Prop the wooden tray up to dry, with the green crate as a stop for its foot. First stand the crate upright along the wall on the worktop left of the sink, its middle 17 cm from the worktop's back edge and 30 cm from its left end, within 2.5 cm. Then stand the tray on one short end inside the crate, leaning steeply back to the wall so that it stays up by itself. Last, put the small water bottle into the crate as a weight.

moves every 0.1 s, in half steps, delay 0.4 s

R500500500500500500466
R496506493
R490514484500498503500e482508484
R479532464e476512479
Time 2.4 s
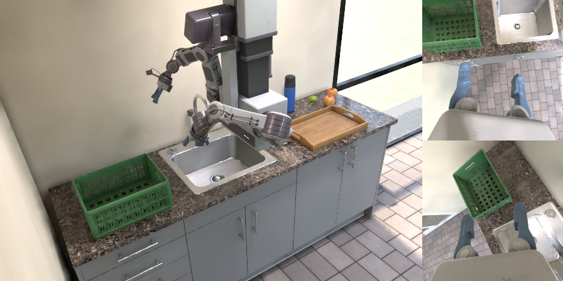C532 R414690658443578473476515596072e484625636 L469693558477580555597514520072e540650507

R467552443500496506500e471514478
R458566426500496508500e468514481
R454574422498496510500e476498518
R454578419498494510500e479478585
R454578410500494511500e463476640
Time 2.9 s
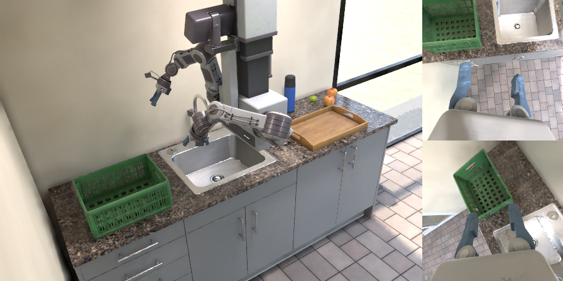C532 R411693654442577473475515596049e482626634 L469693558477580555597514520072e540650507

R459574401500492514500e432498653
R461568392500492517500e401530628
R469564391498490518500e382556585
R474562388498490518500e378574544
R481562387500490520500e384586507
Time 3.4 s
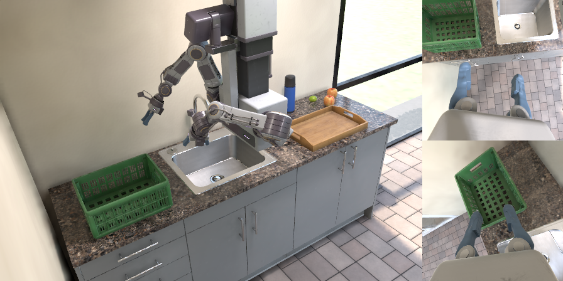C532 R401711637439573470470513595038e475625644 L469693558477580555597514520072e540650507

R490560384498490521500e396594479
R498558381498490521500e411596455
R504556378497488523500e427594434
R508554380497486523500e443592424
R511550383497486523500e454596427
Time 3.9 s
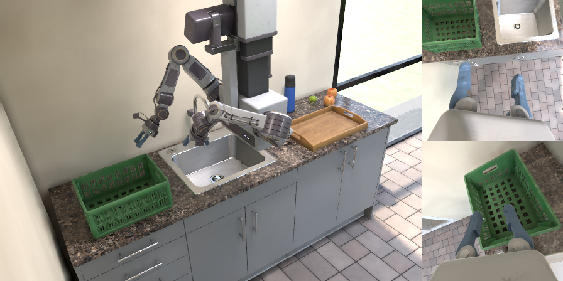C532 R394726612432565466462508592038e451637661 L469693558477580555597514520072e540650507

R510544398498488518500e465592444
R508534422500492514500e476576464
R505522451498494510500e486552480
Re493526493
hold
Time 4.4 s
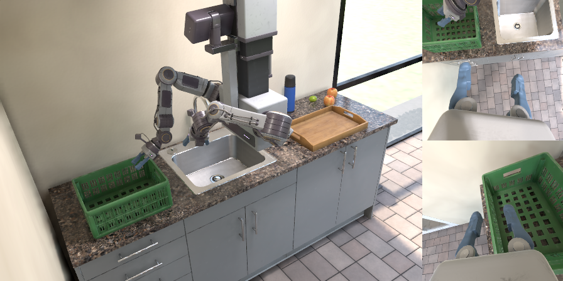C532 R394738586426553458452502588038e435657648 L469693558477580555597514520072e540650507

hold
hold
R499510499501500496500
R497522497506500492500e493520504
R494544494510500485500e489538508
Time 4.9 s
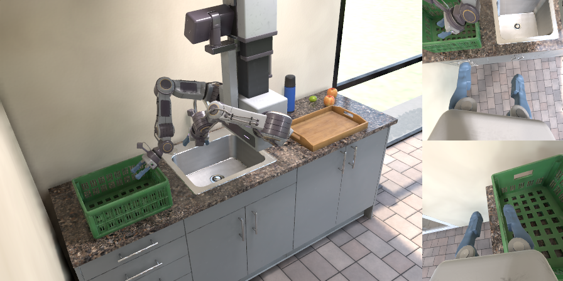C532 R395741578424548456449500586038e432668643 L469693558477580555597514520072e540650507

R489562494514500478500e484556507
R486580491517500472500e492554491
R483588491517500469500e496554482
R485582490513500476500e500550475
R483570489509500486500e503546472
R483558489504500493500e507540476
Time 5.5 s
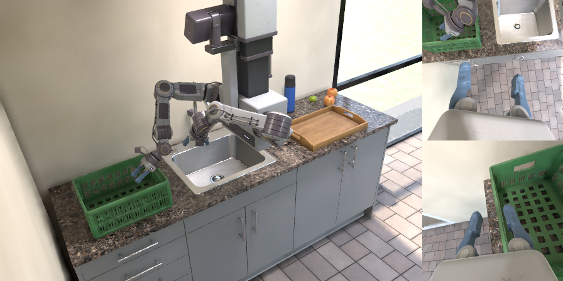C532 R394750577430558459450500586038e430676643 L469693558477580555597514520072e540650507

R483550489e504536476
R486538491
R490524493
R494512497
hold
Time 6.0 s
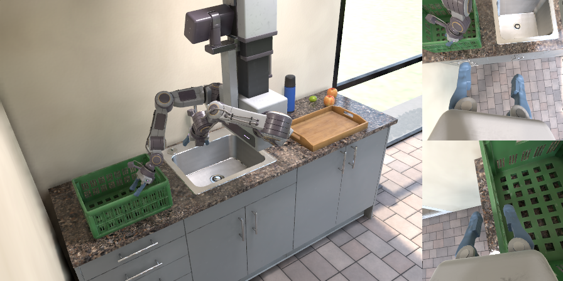C532 R390765575439570464450500586038e430685638 L469693558477580555597514520072e540650507

hold
R500500500500500500462
hold
hold
hold
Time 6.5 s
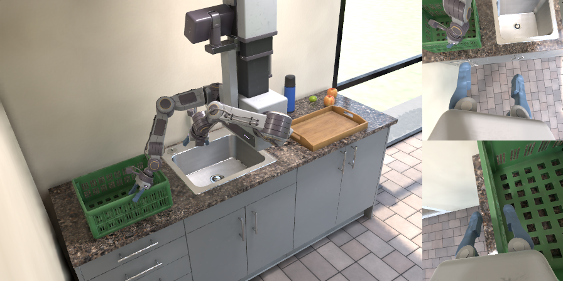C532 R388770573439571464450500586038e431689636 L469693558477580555597514520072e540650507

hold
hold
hold
hold
hold
hold
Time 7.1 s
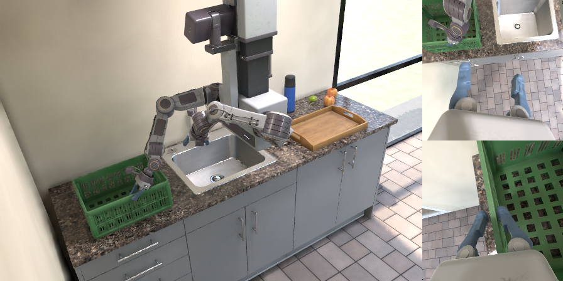C532 R388770574439571465450500586010e431689636 L469693558477580555597514520072e540650507

hold
hold
R496500504
R491500511
R480500528
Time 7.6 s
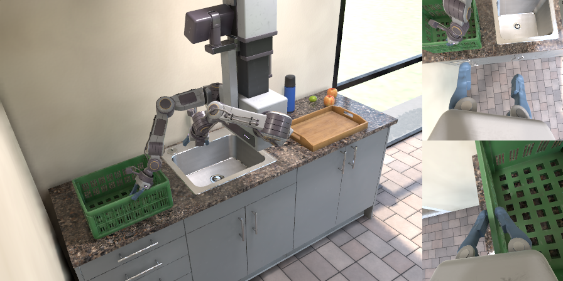C532 R388770573439571464450500586009e431689636 L469693558477580555597514520072e540650507

R468500542
R456500560
R446500570
R441500580
R438500583
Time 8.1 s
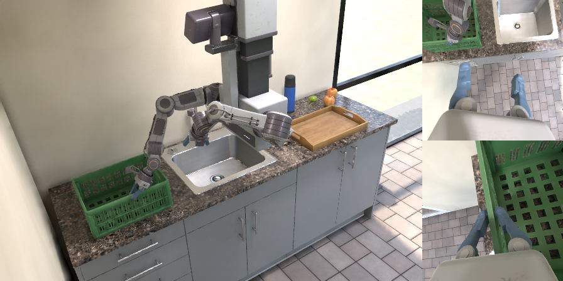C532 R386770576439571464449500586009e430689637 L469693557477580555597514520072e540650507

R438500583
R438500586
R438500586
R437500584
R440500584
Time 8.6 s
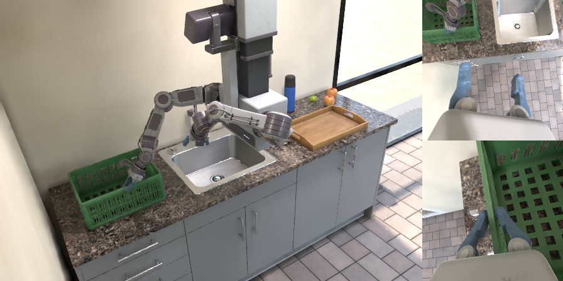C532 R375771591439571463449501586009e428688648 L469693558477580555597514520072e540650507

R440500581
R447500574
R456498563
R467498546
R480498531
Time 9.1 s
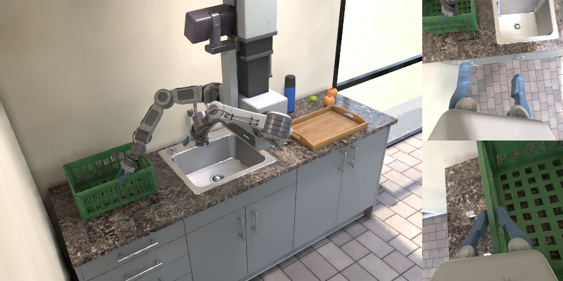C532 R363771608440571463449501586009e427689658 L469693557477580555597514520072e540650507

R489498517
hold
hold
hold
hold
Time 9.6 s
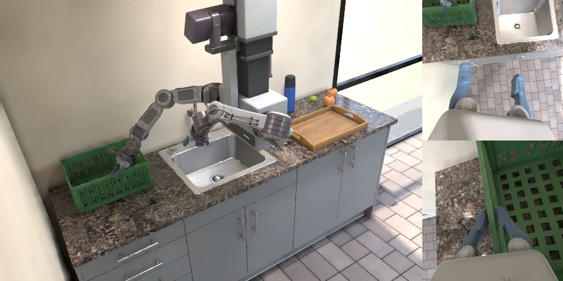C532 R355771619439571464449500586009e428691662 L469693558477580555597514520072e540650507

hold
hold
hold
R499496501
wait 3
R499498501500502500527
hold
hold
R501502499500500500500
hold
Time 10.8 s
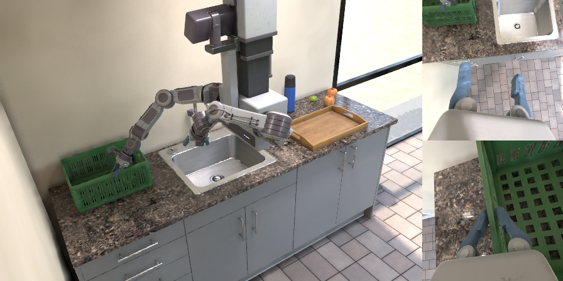C532 R355770620439571464450500586010e428691662 L469693558477580555597514520072e540650507

hold
R501498501 L500500500500500500488
R503488503 L497502494501496501500
R507472504 L496502487501490501500
R513444507e504446527 L493506473503478503500
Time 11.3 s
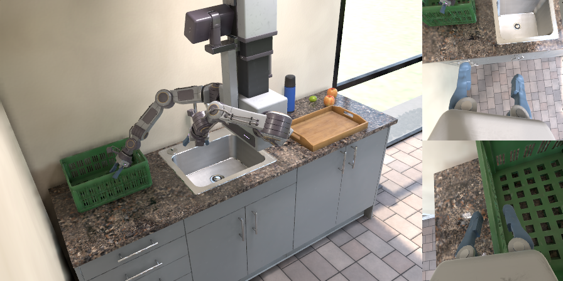C532 R355770619439571465450500587036e428691662 L469693558477580555597514520072e540650507

R521418507500498500500e508428540 L490508462507468504500
R535400499499494501500e515418550 L486510455508462506500
R547396485497490503500 L486510452508458506500
R558396468496486504500 L486510449507456507500
R564402457494484506500 L486512446507456507500
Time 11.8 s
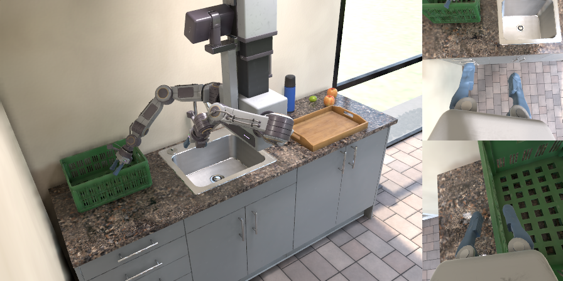C532 R357762621439571464450500587036e428683667 L468694554469579554594515531060e543652505

R567404451493482507500 L486512446507456507500
R568406450493480507500 L486512446508456506500
R570406448493480507500 L486512446507456507500
R570406448496480507500 L486512446507456507500
R570406448494480506500 L485510445507456507500
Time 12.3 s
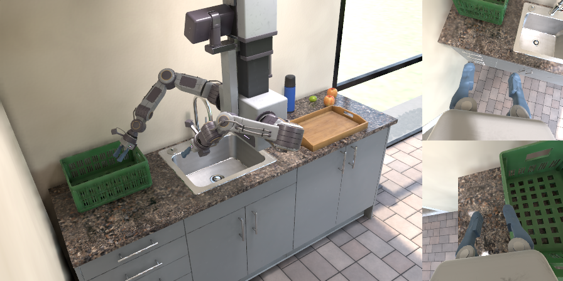C532 R369739614440567456442501581036e434668677 L464696542449573545578517560060e550658501

R568408450493480507500 L486510446508456506500
R567410451493480507500 L488512445508456506500
R561418454494482506500 L488512445507456507500
R548434464496486504500 L488512445507456507500
R533454473497490503500 L488510445507456507500
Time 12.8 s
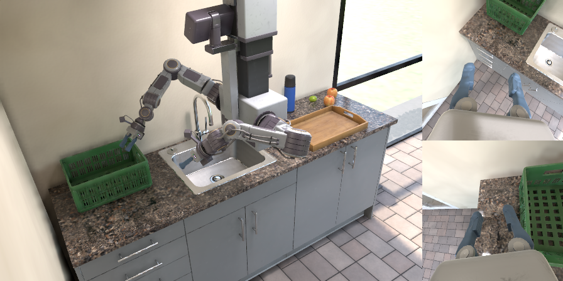C532 R383721604443562446431501573036e438661682 L461698532434568532556515582060e555662499

R517476486 L488512445507456507500
L488512445507456507500
L488512445507456507500
L489510446507456507500
L489512446507456507500
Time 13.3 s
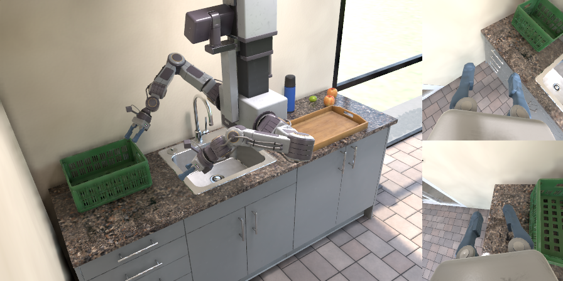C532 R394706596447557438424500565036e443654683 L458701519424564512525511596060e558666499

L489512446507456507500
L489512446508458506500
L491510450508460506500
L493508462506468506500
L496506473504478504500
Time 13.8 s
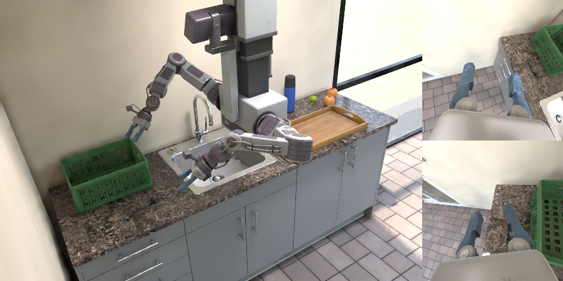C532 R394705595447557437423500564036e443653683 L456704507420559489491506599060e556667498

L497502486501488501500
hold
hold
hold
hold
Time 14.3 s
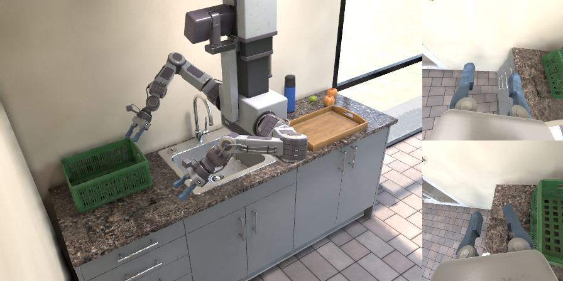C532 R394705595447557437423500564036e443653683 L454706498423557473467500594060e553665498

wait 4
B499500499
B497499495
B495497488
R501502501 B492495482
B488493476
B485492470
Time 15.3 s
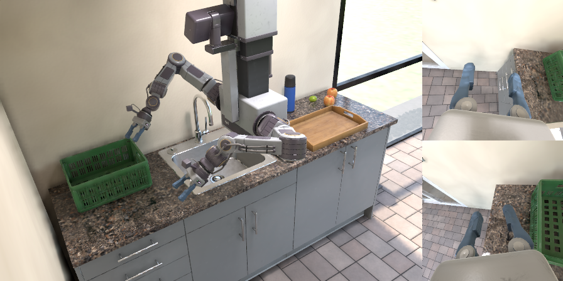C532 R394705596447557437424500565036e443653683 L454705498423557472466500594060e552665498

B482491463
B480490458
R500500500 B477489453
B475488448
B472486443
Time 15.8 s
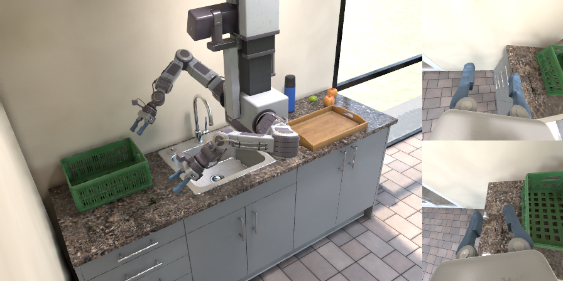C532 R398706616441557443430500572036e455654698 L447705513421557480475500597060e544665503

B470485438
B467484434
B465484430
B464483426
B463483423
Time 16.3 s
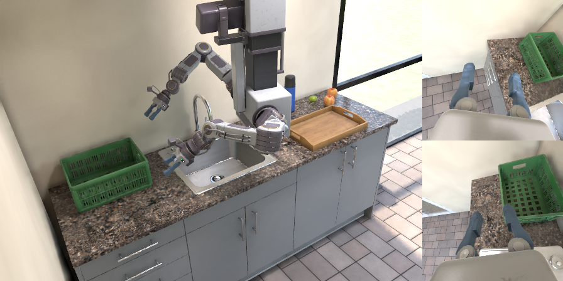C532 R410705655431557456446500584036e483653724 L437705544418558496495500600060e531665515

B461482420
B459481418
B458481416
B458481415
B458481414
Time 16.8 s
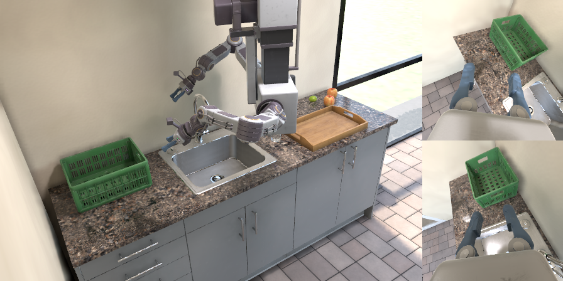C532 R435705698422557474468500595036e518654745 L435705583420558516520500598060e520665530

L501500499 B457480413
B457480413
B457481413
B458481414
B458481415
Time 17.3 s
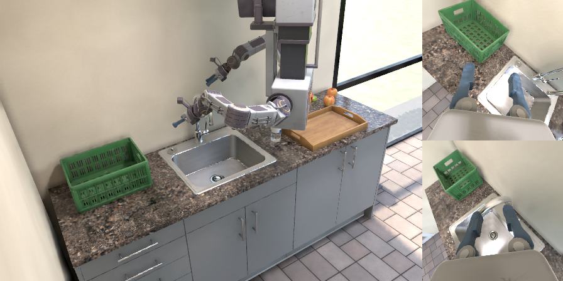C532 R488705745418557502503500600036e587654761 L448705638430558543552500585060e510665562

B459481417
B460481419
B462482422
B463483425
B465484428
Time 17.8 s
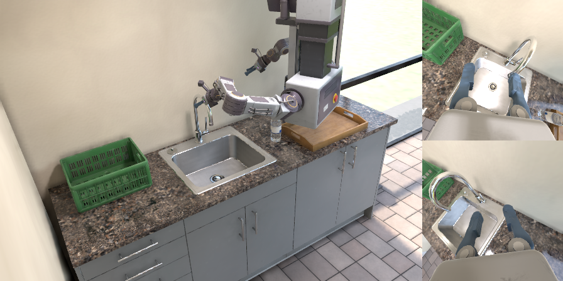C532 R542705769422557525531500595036e635654757 L473706678445558561574500567060e510665584

B466484431
B469485436
B471486440
B473487445
B476488450
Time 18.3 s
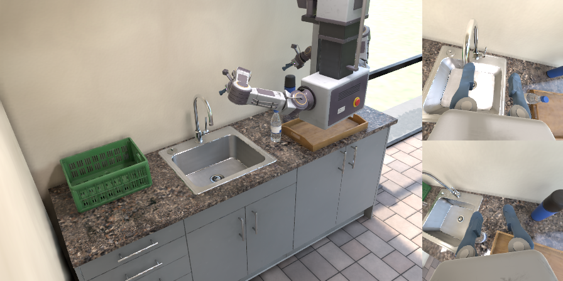C532 R598706776432557546556500583036e686654739 L507706708464558574590500544060e516665608

B479489456
B481490461
B484491467
B487493472
B490495478
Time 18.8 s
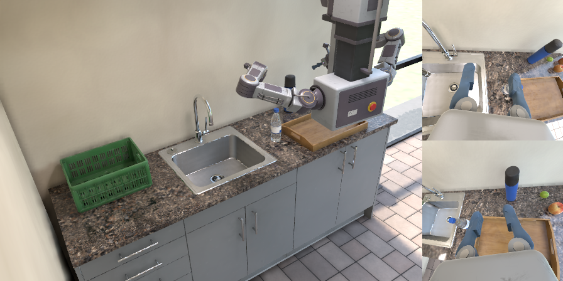C532 R641706771443557559572500569036e720654715 L537706723480558579597500524060e526665624

B492496485
B495498491
hold
hold
hold
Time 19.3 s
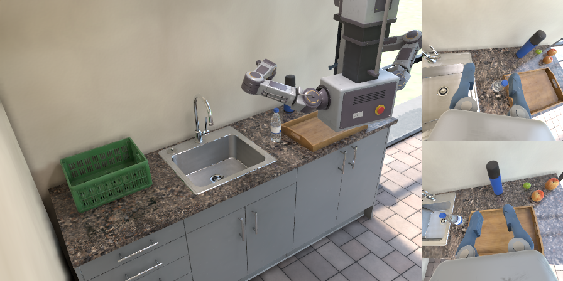C532 R662706766450557565579500561036e736654700 L553706729489558581599500514060e532665632

hold
R507512501 L506512500
R517528506499502499500 L514528500
R531556512497502497500 L530556502500498500500
R545578517494504497500 L542578503
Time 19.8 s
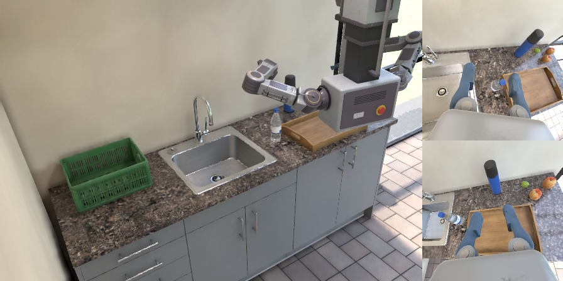C532 R663706765451557565580500560036e738653697 L555706729490557581599500512060e533665633

R556600520494504497500 L554598503500496500500
R563608522494506497500 L558608502500496500500
R566612522494506494500 L559612501500496500500
R566612522494506494500 L561612502
R565612520493506496500 L558608502500498500500
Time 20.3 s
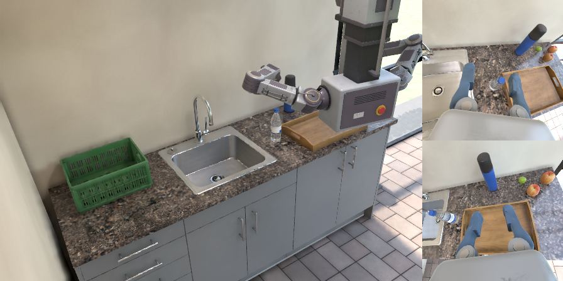C532 R670718768453560565581500558036e741660699 L561718730489557581599500514060e534667640

R565612520494506497500 L552600502500496500500
R566612522494506497500 L541578502
R565612523494506494500 L528554500
R565612523494506494500 L514528500
R563610522494504494500 L506510500
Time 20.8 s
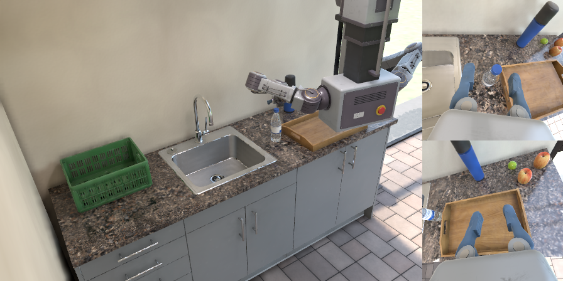C532 R683741772458564564583500555036e743669702 L573740730486557581599500516060e538673654

R562608520494504497500
R558600519494504497500
R545578515496504499500 L500500500
R530552510497504497500
R514528506
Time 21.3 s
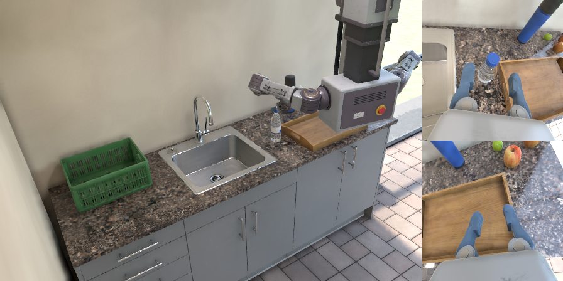C532 R699768777463569562586500552036e739684708 L578749730485557581598500518060e542679662

R506512503
hold
hold
hold
hold
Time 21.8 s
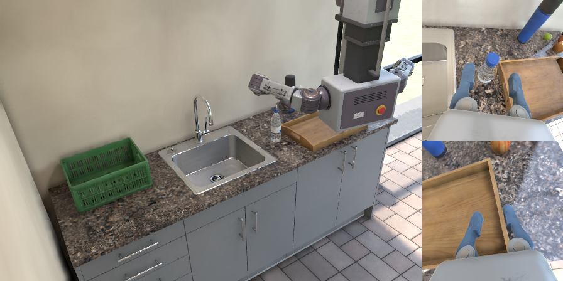C532 R706780779465571561587500550036e735692710 L578749730485557581598500518060e542679662

R500504500 L500504500
R500518500e500518500 L500518500e497522497
R500534500e500534500 L500534500e497538497
R500544500e500544500 L500544500e497548497
R500538500e501540499 L500538500e500542500
R500524500 L500524500
hold
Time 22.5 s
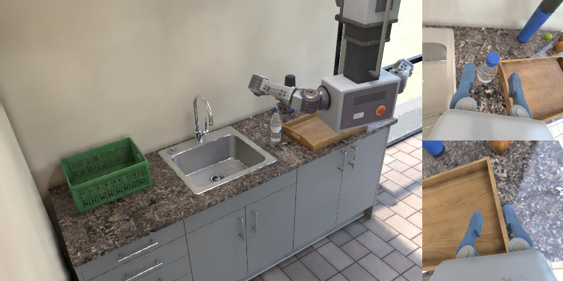C532 R706781779465571561587500549036e735693710 L578751730485557581598500518060e542680662

hold
hold
hold
hold
R496504513496500499500 L500504506
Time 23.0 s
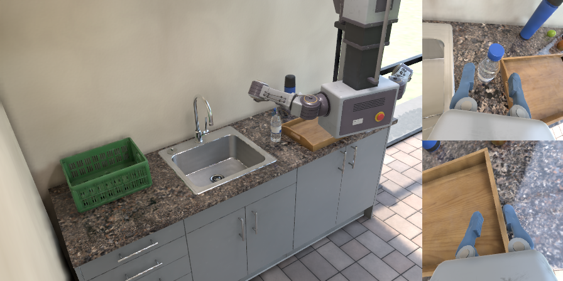C532 R706787779465571561587500549036e736700710 L578757730486557581598500517060e542687662

R491512528493500496500 L497506514
R485528545489500494500 L495512527
R481542552489500494500 L493516538
R481554546492500494500 L491520542
R483556537 L490520544
R486548522 L493516535
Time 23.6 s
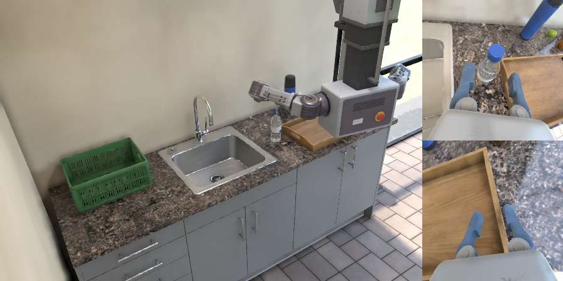C532 R705789783466574559587500550036e731702712 L578758732485557581598500518060e543688663

R490534513 L496512524
R496518507 L498506513
hold
hold
R500502500501500501464 L500500500501500499460
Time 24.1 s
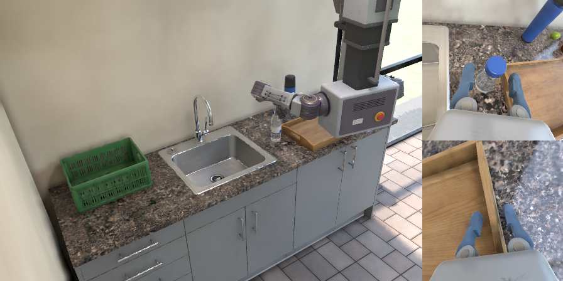C532 R701799791468577555587500550036e719716714 L576762740485557581598500518060e545690666

L500500500501500499460
L500500500500500500460
L500500500500500500460
L500500500500500500460
L500500500500500500464
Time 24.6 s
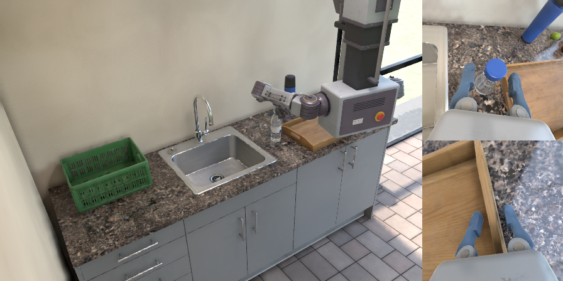C532 R701801791468577555587500549030e717719714 L576763741486557581598500518053e546691667

hold
hold
hold
hold
hold
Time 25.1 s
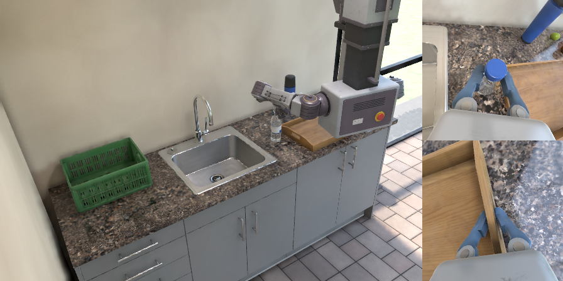C532 R701801792469577555587500549004e717719714 L576763741486557581598500518027e546691667

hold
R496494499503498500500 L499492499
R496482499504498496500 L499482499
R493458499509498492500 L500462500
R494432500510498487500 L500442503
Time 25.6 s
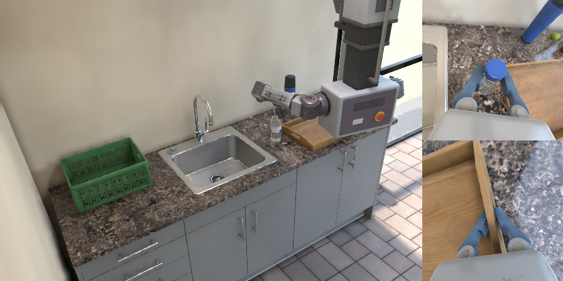C532 R701801792469577555587500549003e717719714 L576763741486557581598500518026e546691667

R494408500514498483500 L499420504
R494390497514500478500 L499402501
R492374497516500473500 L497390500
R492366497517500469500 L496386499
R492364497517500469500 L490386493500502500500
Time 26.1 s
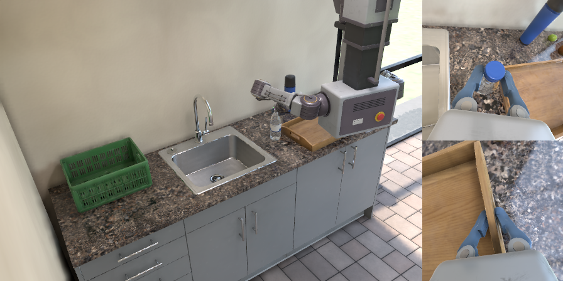C532 R700791791474576559586491550008e721705716 L576754741486558581598500517029e545686665

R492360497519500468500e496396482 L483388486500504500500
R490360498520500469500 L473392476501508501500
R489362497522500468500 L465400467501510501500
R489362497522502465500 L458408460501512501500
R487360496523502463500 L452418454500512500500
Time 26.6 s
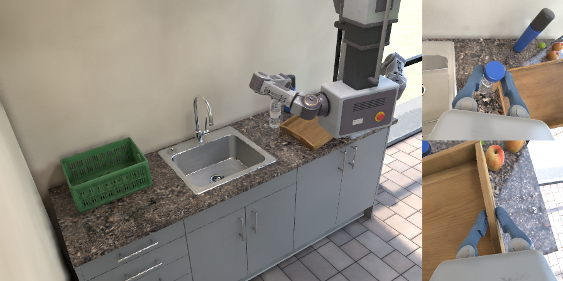C532 R698767789489573567582469548010e725685715 L575733740487558581599500516029e543676660

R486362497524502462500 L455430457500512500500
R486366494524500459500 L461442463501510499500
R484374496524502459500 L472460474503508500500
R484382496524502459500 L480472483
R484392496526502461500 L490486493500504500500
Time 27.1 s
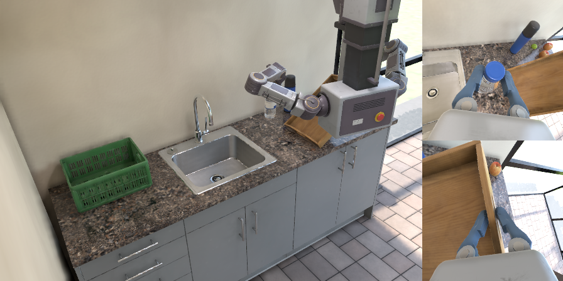C532 R695737787506562578570442541010e721665710 L566712732493558581600500509028e537670643

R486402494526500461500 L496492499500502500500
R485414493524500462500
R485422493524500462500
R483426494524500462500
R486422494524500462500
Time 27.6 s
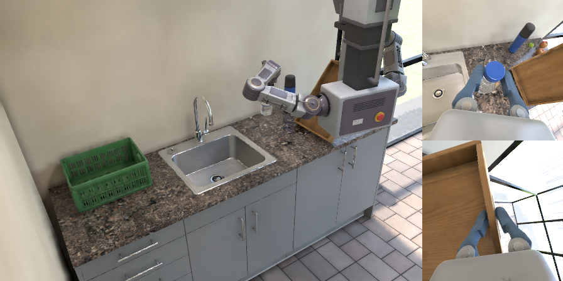C532 R692712786523544587548417529010e710653704 L561706727497558582600500504027e533672632

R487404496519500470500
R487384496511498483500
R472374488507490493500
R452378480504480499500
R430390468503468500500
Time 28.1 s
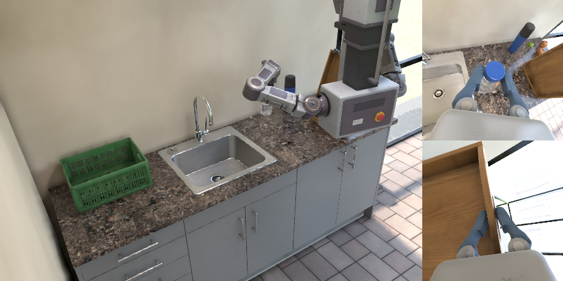C532 R688696784532520593521403513010e698648700 L561706727497558582600500503027e533672632

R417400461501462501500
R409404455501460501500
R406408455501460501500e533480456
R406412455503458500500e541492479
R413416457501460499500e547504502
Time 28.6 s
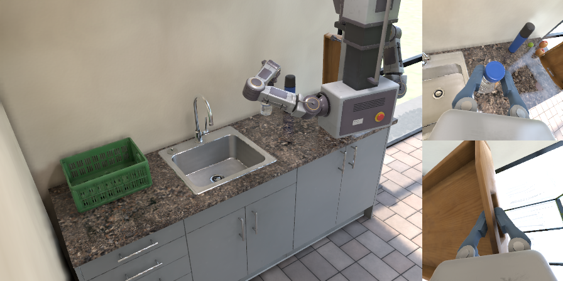C532 R679671779521515597515402512004e700639689 L561706727498558582600500503027e533672632

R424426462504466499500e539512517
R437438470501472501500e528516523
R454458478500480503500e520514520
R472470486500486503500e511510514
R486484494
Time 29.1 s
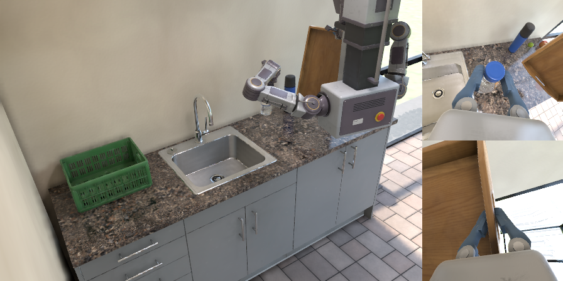C532 R657650769489515598509402516003e710636681 L561706727497558582600500503027e533672632

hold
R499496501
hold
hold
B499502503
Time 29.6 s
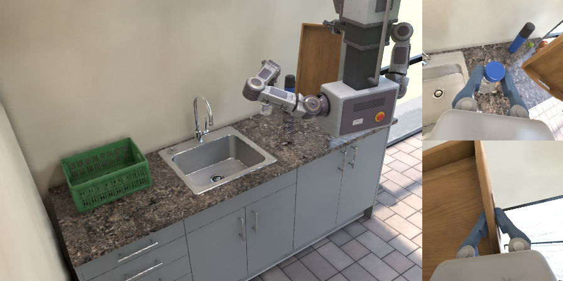C532 R651645766479515597508402517002e712638684 L561706727497558582600500503027e533672632

B495507510
B488515521
B481523533
B475530543
B470536553
B465541561
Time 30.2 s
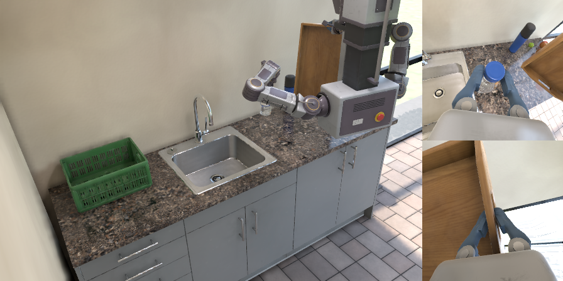C532 R648645765478514596508402517002e711638684 L559706725497557582600500504027e532672630

B461545568
B457548573
B455550576
B454552578
B454552578
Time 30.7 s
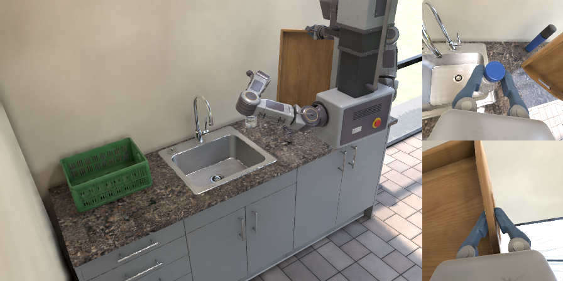C532 R614645744462514591505402518002e690638675 L533706690483557580598500521027e523672591

B455551577
B457549574
B460545569
B464541562
B469536554
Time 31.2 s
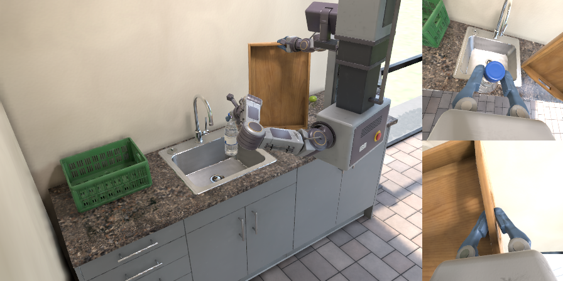C532 R567645697438515577500402519002e659638652 L504706623461557572588500548027e522672525

B474531545
B480524536
B487517525
B493509513
B501503504
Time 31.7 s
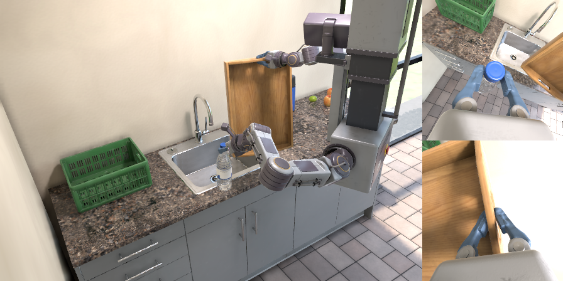C532 R538645648421515559496402519002e638638626 L496706560445558560574500568027e537672470

B511500502
B524501504
B536504507
B546506509
B554506511
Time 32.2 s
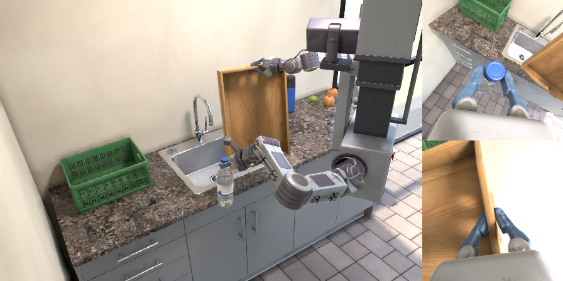C532 R532645630416515553494402518002e632638617 L496706539440558556568500573027e544672453

B560506512
B564507513
B565508513
B564507513
B561506513
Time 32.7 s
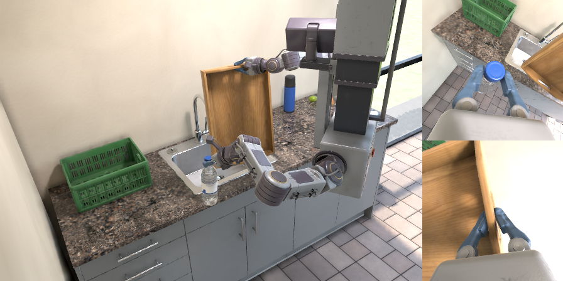C532 R507645636415515550493402518002e605638627 L475706544438558554566500575027e522672460

B555506512
B547505510
B537504507
B526503505
B514502503
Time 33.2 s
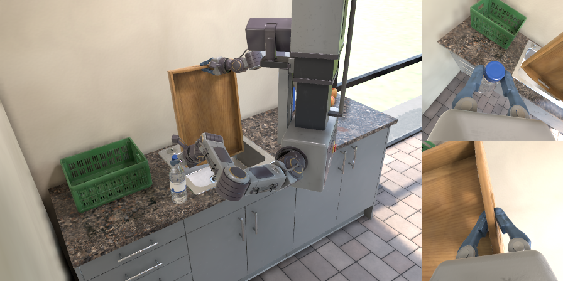C532 R474645642413514546493402517002e575638636 L445706549436557551562500578027e499672466

hold
hold
B500499500
B502500500
B503500500
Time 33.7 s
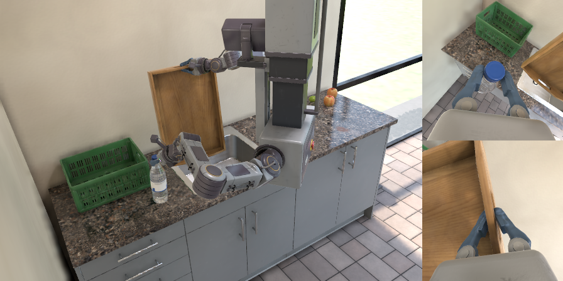C532 R454645644411514544493402517002e556638641 L428706550435557549560500580027e484672469

B504500501
B504500501
B505501501
B505501501
B506501501
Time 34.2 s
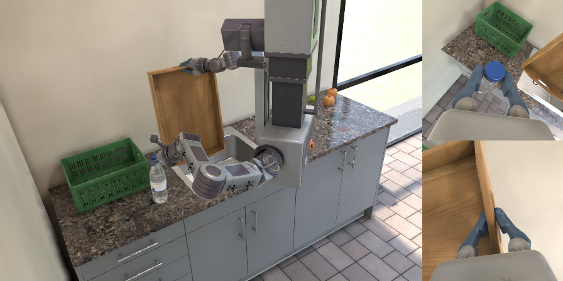C532 R454645644411515544492402517002e556638641 L428706550435558549560500580027e484672469

B506500501
B507500501
B507501501
B508501502
B508501502
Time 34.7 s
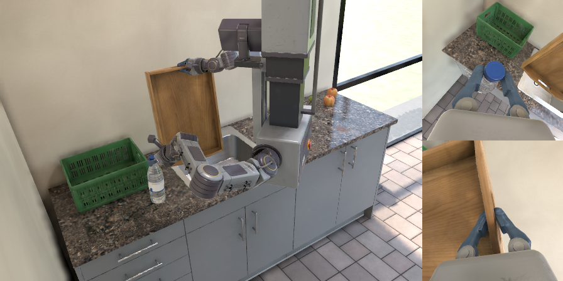C532 R451645645411515544492402517002e553638642 L425706551435558549560500580027e482672470

B508501502
B509501502
B509501502
B510501502
B510501502
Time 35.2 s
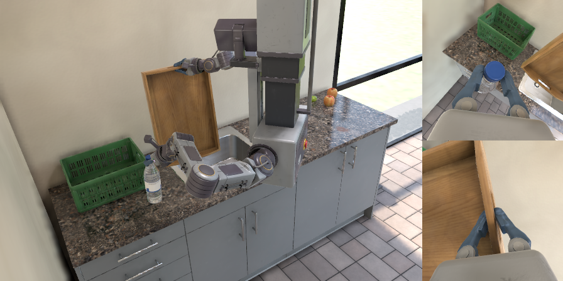C532 R446645645411515543492402517002e548638643 L421706551434558549559500580027e478672470

B510501502
B510501502
B511501502
B511501502
B511501502
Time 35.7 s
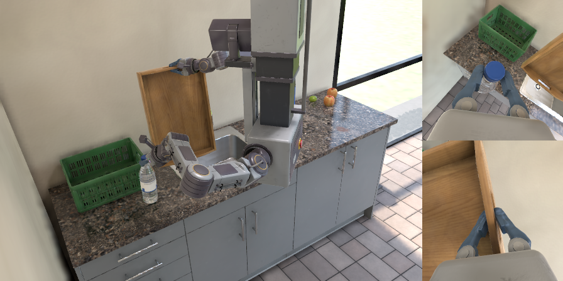C532 R441645646411515542492402517002e542638645 L416706551434558548559500581027e473672471

B511501502
B511501502
B511501502
B511501502
B511501503
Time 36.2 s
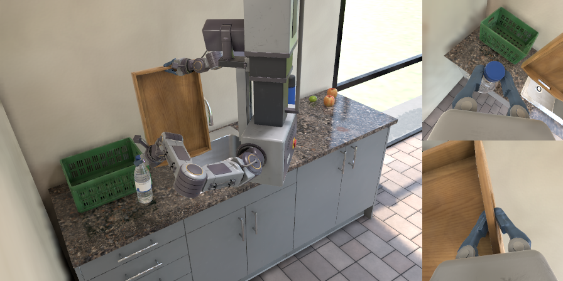C532 R434645647410515542492402517002e536638646 L411706552434558548558500581027e468672472

B511501503
B511501502
B511501502
B511501502
B510501502
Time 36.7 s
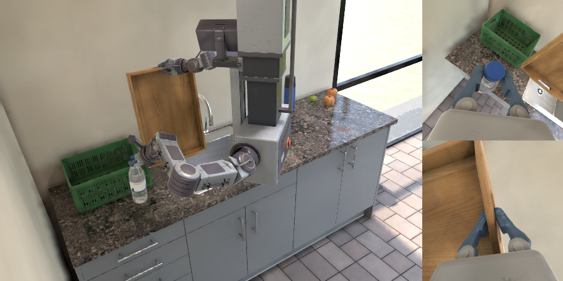C532 R429645647410515541492402517002e531638647 L406706552433558547558500582027e464672473

B510501502
B510501502
B510501502
B509501502
B508501502
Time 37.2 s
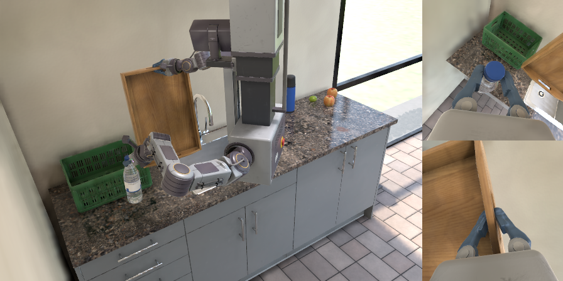C532 R422645648410515540492402517002e523638649 L400706553433558547557500582027e459672474

B508501501
B508500501
B507500501
B506501502
B506501502
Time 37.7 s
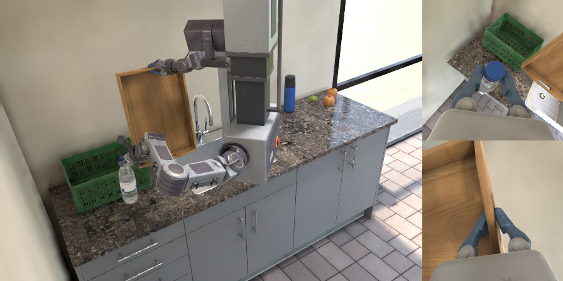C532 R417645648409515540492402517002e519638650 L395706553433558546556500583027e455672474

B506501501
B505500501
B504500501
B504500501
B503500500
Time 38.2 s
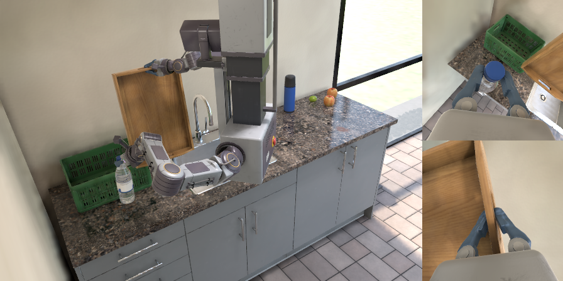C532 R413645648409515539491402517002e515638651 L392706553432558546556500583027e452672475

B503500500
hold
B501501501
hold
B501500500
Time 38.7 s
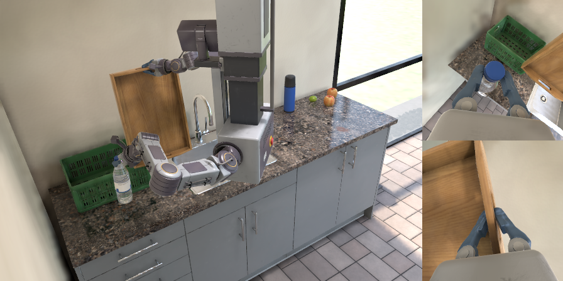C532 R410645649409515539491402517002e512638651 L390706553432558546556500583027e450672475

B502500500
B503500500
B505500501
B506500501
B508501502
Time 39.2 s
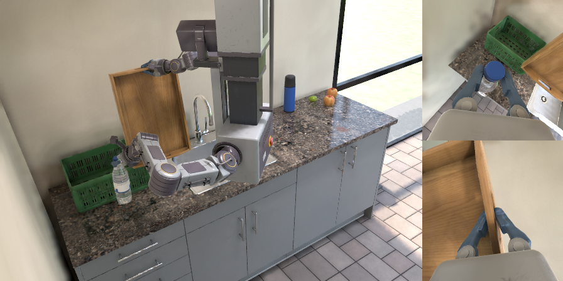C532 R410645648409515539491402517002e512638651 L389706553432558546556500583027e450672475

B509501502
B509501502
B510501502
B510501502
B511501502
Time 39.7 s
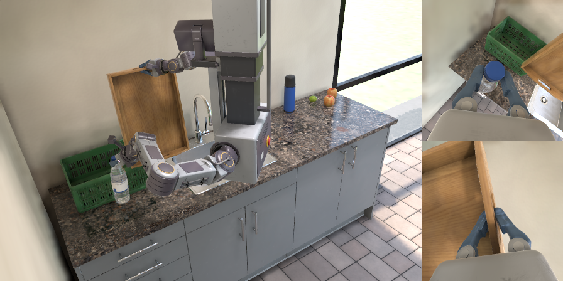C532 R406645649409515538491402516002e507638652 L386706553432558545555500583027e447672476

B510501502
B510501502
B509501502
B508501502
B507501501
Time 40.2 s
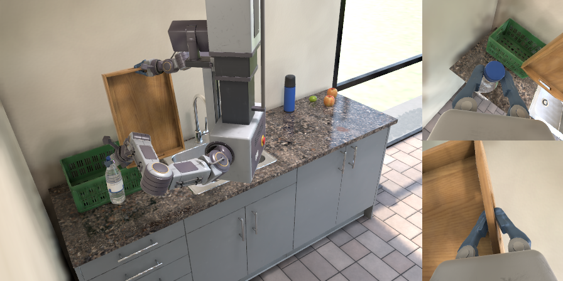C532 R400645649409515538491402517002e502638653 L381706554432558545555500584027e442672477

B506501501
B505500501
B503500501
hold
B501500500
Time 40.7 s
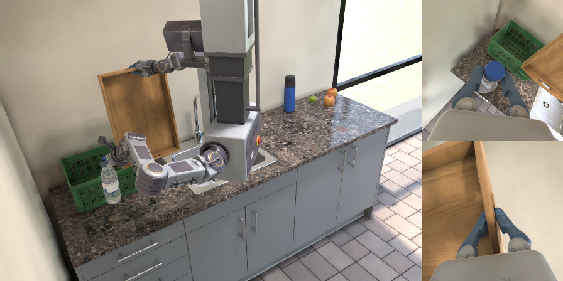C532 R396645649408515537491402516002e498638654 L377706554431558544554500584027e439672477

B502500500
B503500501
B505501501
B506501501
B507501501
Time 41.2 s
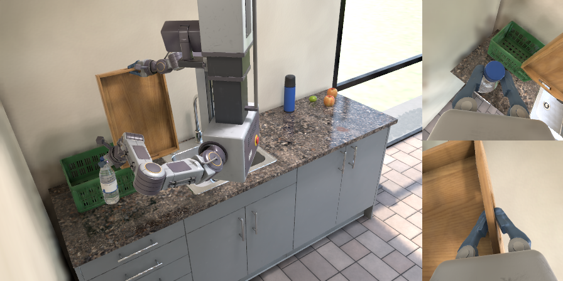C532 R394645650408515537491402517002e496638654 L375706554431558544554500584027e437672477

B508501502
B510501502
B510501502
B510501502
B510501502
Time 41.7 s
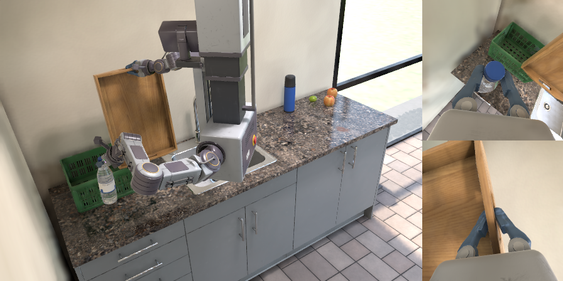C532 R391645650408515537491402516002e493638655 L373706554431558544554500584027e435672477

B511501502
B510501502
B509500502
R500496500 B509500502
B508501502
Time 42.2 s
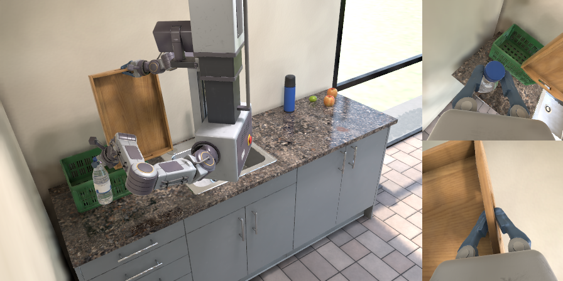C532 R385645650408515536491402516002e486638656 L367706554431558543553500585027e430672478

B507501501
B505501501
B504500501
hold
B501500500
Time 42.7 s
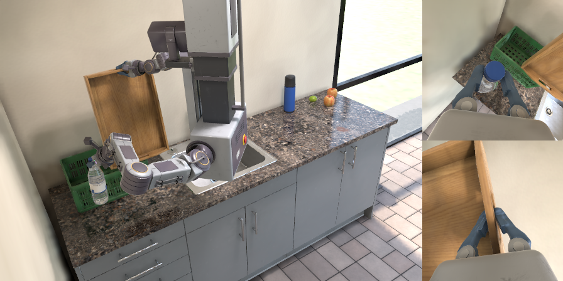C532 R380645650408515535491402516002e481638657 L363706554430557543552500585027e426672479

B501500500
B502500500
B504501501
B506501501
B507501501
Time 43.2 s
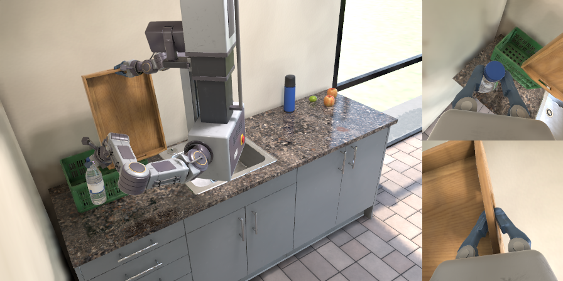C532 R378645650408515535491402516002e480638657 L361706554430558543552500585027e425672479

B508500501
B509501502
B509501502
B510501502
B510501502
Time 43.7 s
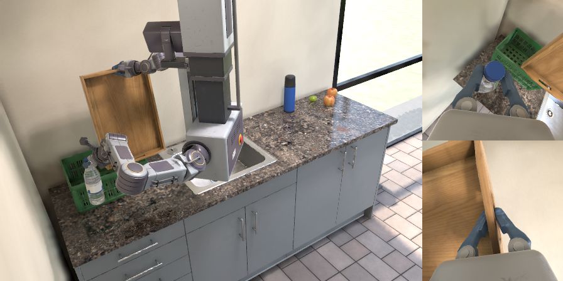C532 R376645650407515535491402516002e477638657 L359706554430558543552500585027e423672479

B510501502
B510501502
B510501502
B510501502
B508501502
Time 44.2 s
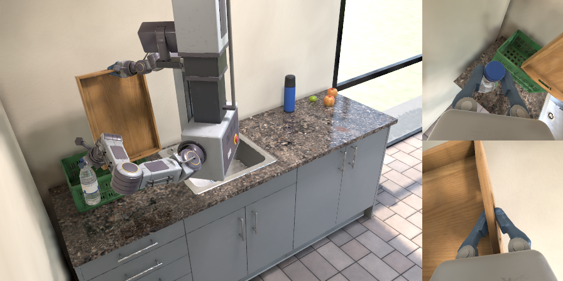C532 R370645650407515534490402516002e472638658 L354706554430558542551500586027e419672479

B507501502
B506500501
B505500501
hold
hold
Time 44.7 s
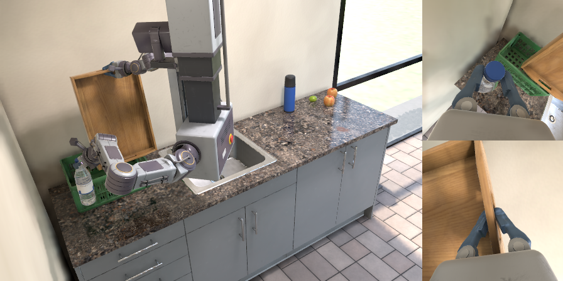C532 R364645651407515534490402516002e466638659 L349706554430558542551500586027e414672480

B501500500
B503500500
B504501501
B505501501
B507501501
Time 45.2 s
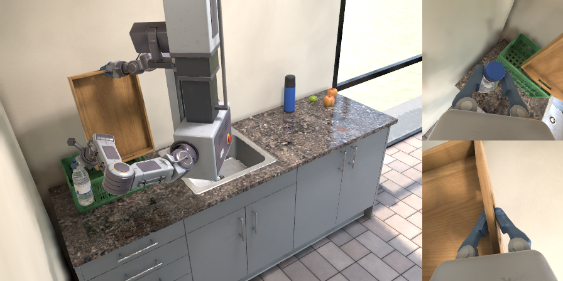C532 R362645650407515533490402516002e464638659 L348706554429558541550500586027e413672480

B508500502
B509501502
B510501502
B510501502
B510501502
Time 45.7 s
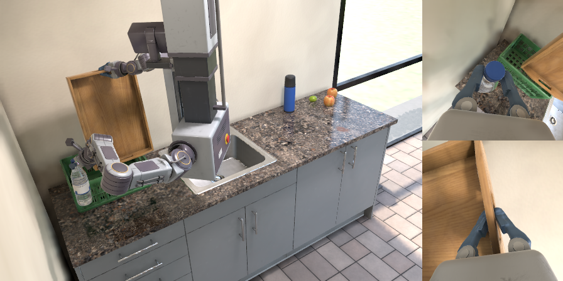C532 R360645650407515533490402516002e461638660 L345706554429558541550500586027e411672480

B510501502
B510501502
B509501502
B507501501
B505500501
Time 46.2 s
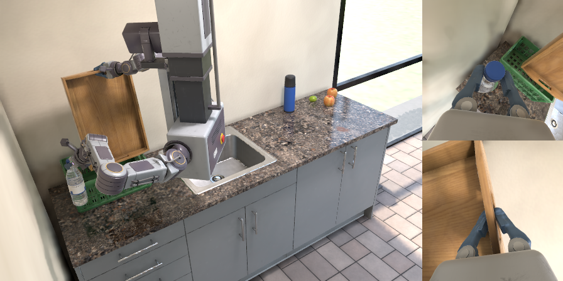C532 R354645651407515532490402516002e456638660 L340706554429558541550500587027e406672481

B503499501
hold
hold
hold
R500498500500500500500
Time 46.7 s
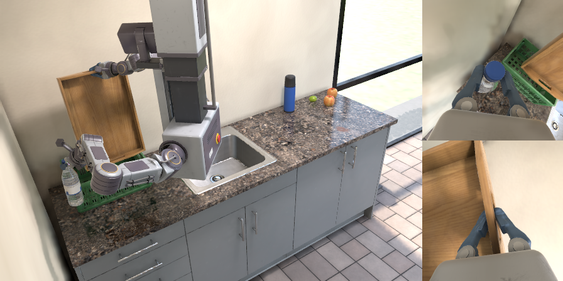C532 R349645650406515532490402516002e451638661 L336706554429558540549500587027e403672481

R494498503
R484498510
R467500521500502500500
R440502539499504501500
R419508554499506501500
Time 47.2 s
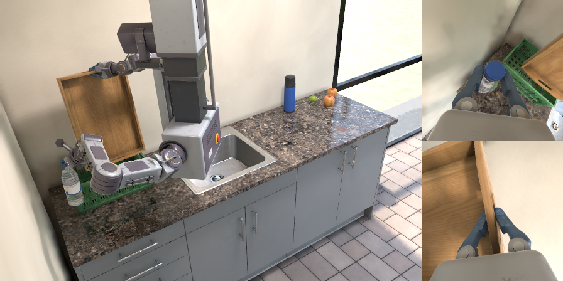C532 R349645651406515532490402516002e451638661 L336706554429558540549500587027e403672481

R405518566499508501500 L497496500
R407536566
R424566554500506500500
R446594539
R470616521499502499500
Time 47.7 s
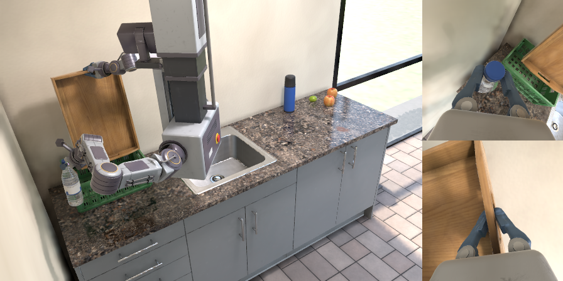C532 R336647660407515534490402516002e441641661 L336706554429558540549500587027e403672481

R486626511 L500496503500502500500
R496628504 L498496516500504500500
R496622504497500497500 L498496535500510500500
R496600507496500499500 L495494566501520501500
R493578510494498497500 L496492593501530501500
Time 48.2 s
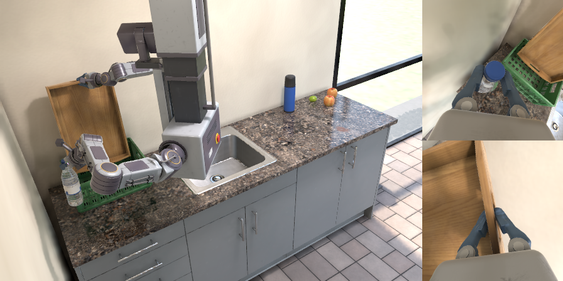C532 R324668668408514537491402516002e431650664 L336706554429558540549500587027e403672481

R491560517494498497500 L495492615501536501500
R487550524494500494500 L496490624500538503500
R483532531493500496500 L496490627500540503500
R478518535492500494500 L497490626500540503500
R480514537490500496500 L497492620500540500500
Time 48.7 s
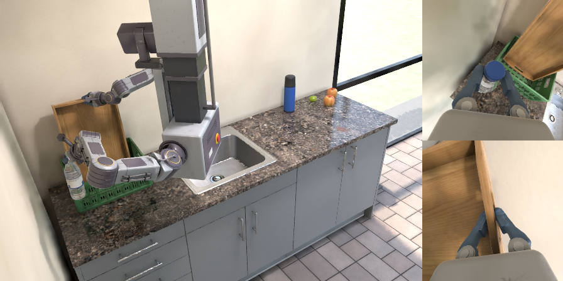C532 R324689670408516537490402518002e427656667 L336705566435558549560499580027e399670486

R481510535492500494500 L497490609501534501500
R486508525493500496500 L499492582501526501500
R491506517494500497500 L501494552501518501500
R496504507 L500496525
hold
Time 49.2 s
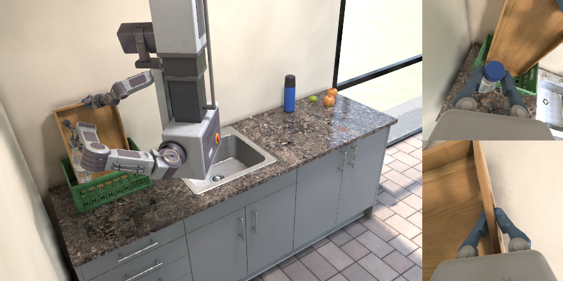C532 R319695677409522536486404524002e425661670 L335704594452558566581500559027e389666503

hold
hold
R501504499500500500532
hold
hold
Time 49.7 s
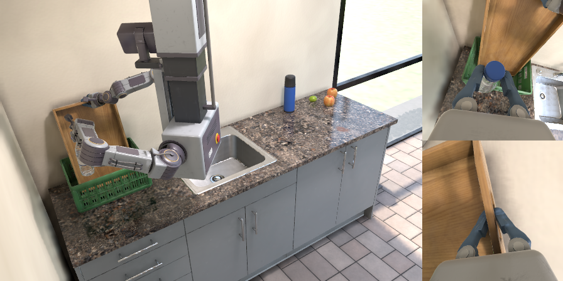C532 R318695680410524535485405527002e424662670 L335704603459558571587500550027e386666511

hold
hold
L500496500
hold
hold
hold
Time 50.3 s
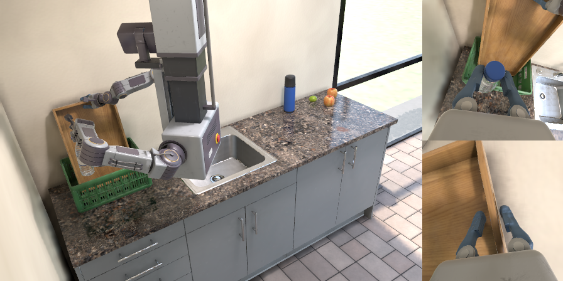C532 R318696680410524535485405527034e424663670 L335704603459558571587500550027e386666511

R507496496 L497500508
R521494490 L494506523
R548486478 L488520551
R577480467500500500534 L482534579
R601476463 L481560589
R615478466 L482586579
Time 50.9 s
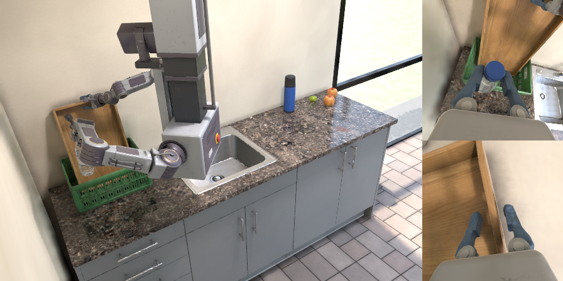C532 R319696679410524535485405527038e424662670 L335704604459558571587500550027e386666512

R625482473 L488610551
R629484480 L494624528
R627486487 L497630511
R622486490 L499634504
R601490491e565494520 L500624500
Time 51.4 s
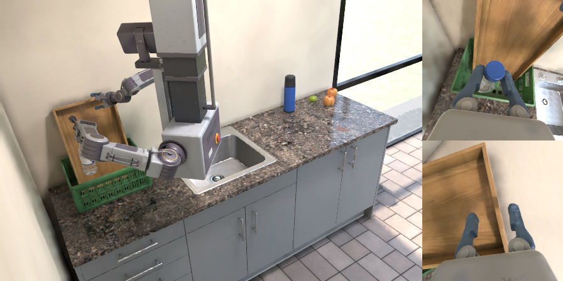C532 R341691671409524535485405526062e440653677 L331719621459558571587500550027e380674529

R572492494e542504520 L500606500
R540496498e521508516 L500586497
R517496500 L499568499
L500550497
L500534500500500500531
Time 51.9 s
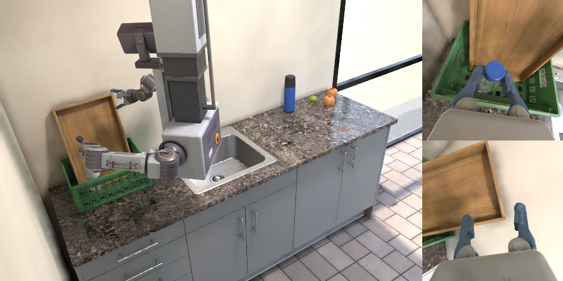C532 R364689668409524535485405526072e454651682 L331744623459557571587500550027e378687533

L500518500
hold
hold
hold
hold
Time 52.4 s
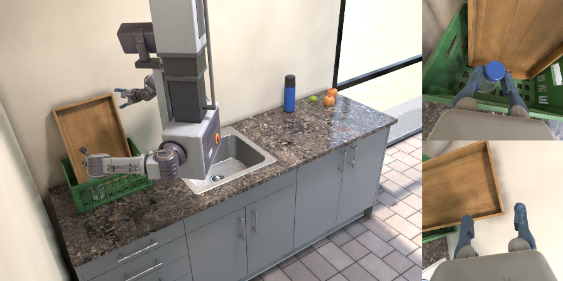C532 R368688668410524535485405527072e457652683 L331757623459557571587500550028e377696535

hold
hold
hold
L503494494
L509482486
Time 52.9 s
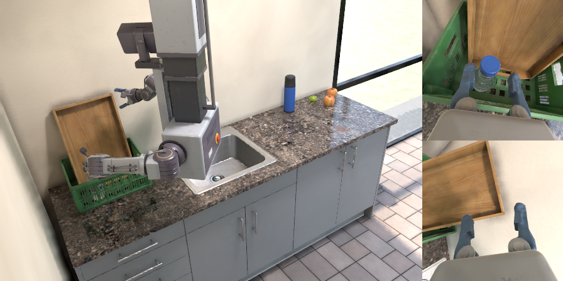C532 R368688668410524535485405527072e457652683 L331758623459557571587500550058e377697536

L517460469
L527438454500500500514
L533418445
L535404444
L532398447
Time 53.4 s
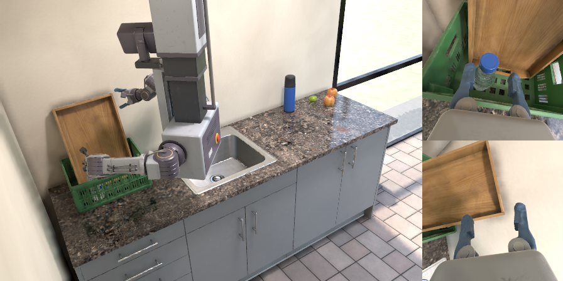C532 R368688668410524535485405527072e457652683 L331756621459557571587500550058e377696534

L529396452
L523414463
L516436476
L510462487
L503482494
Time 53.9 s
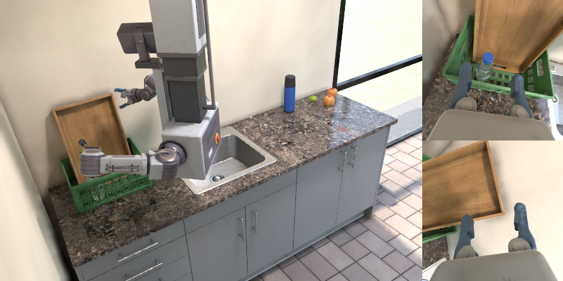C532 R368688668410524535485405527072e457652683 L339735608459557571586500550072e380680516

hold
hold
hold
hold
hold
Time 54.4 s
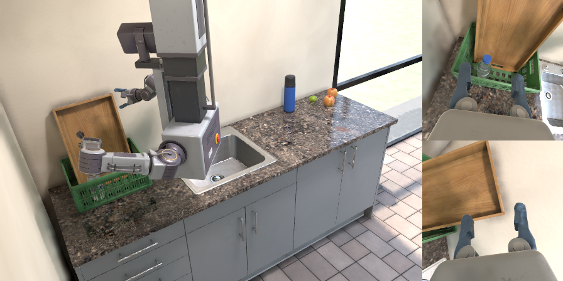C532 R368688668410524535485405527072e457652683 L341726605459557571587500550072e382675512

hold
hold
hold
hold
hold
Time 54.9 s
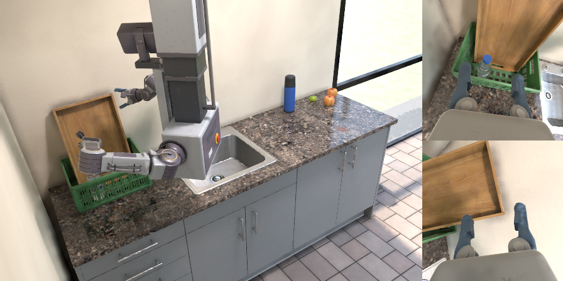C532 R368688668410524535485405527072e457652683 L341726605459557571587500550072e382675512

hold
hold
hold
hold
hold
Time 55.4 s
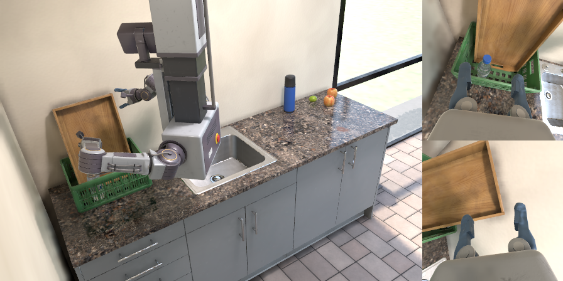C532 R368688668410524535485405527072e457652683 L341726605459557571587500550072e382675512

done
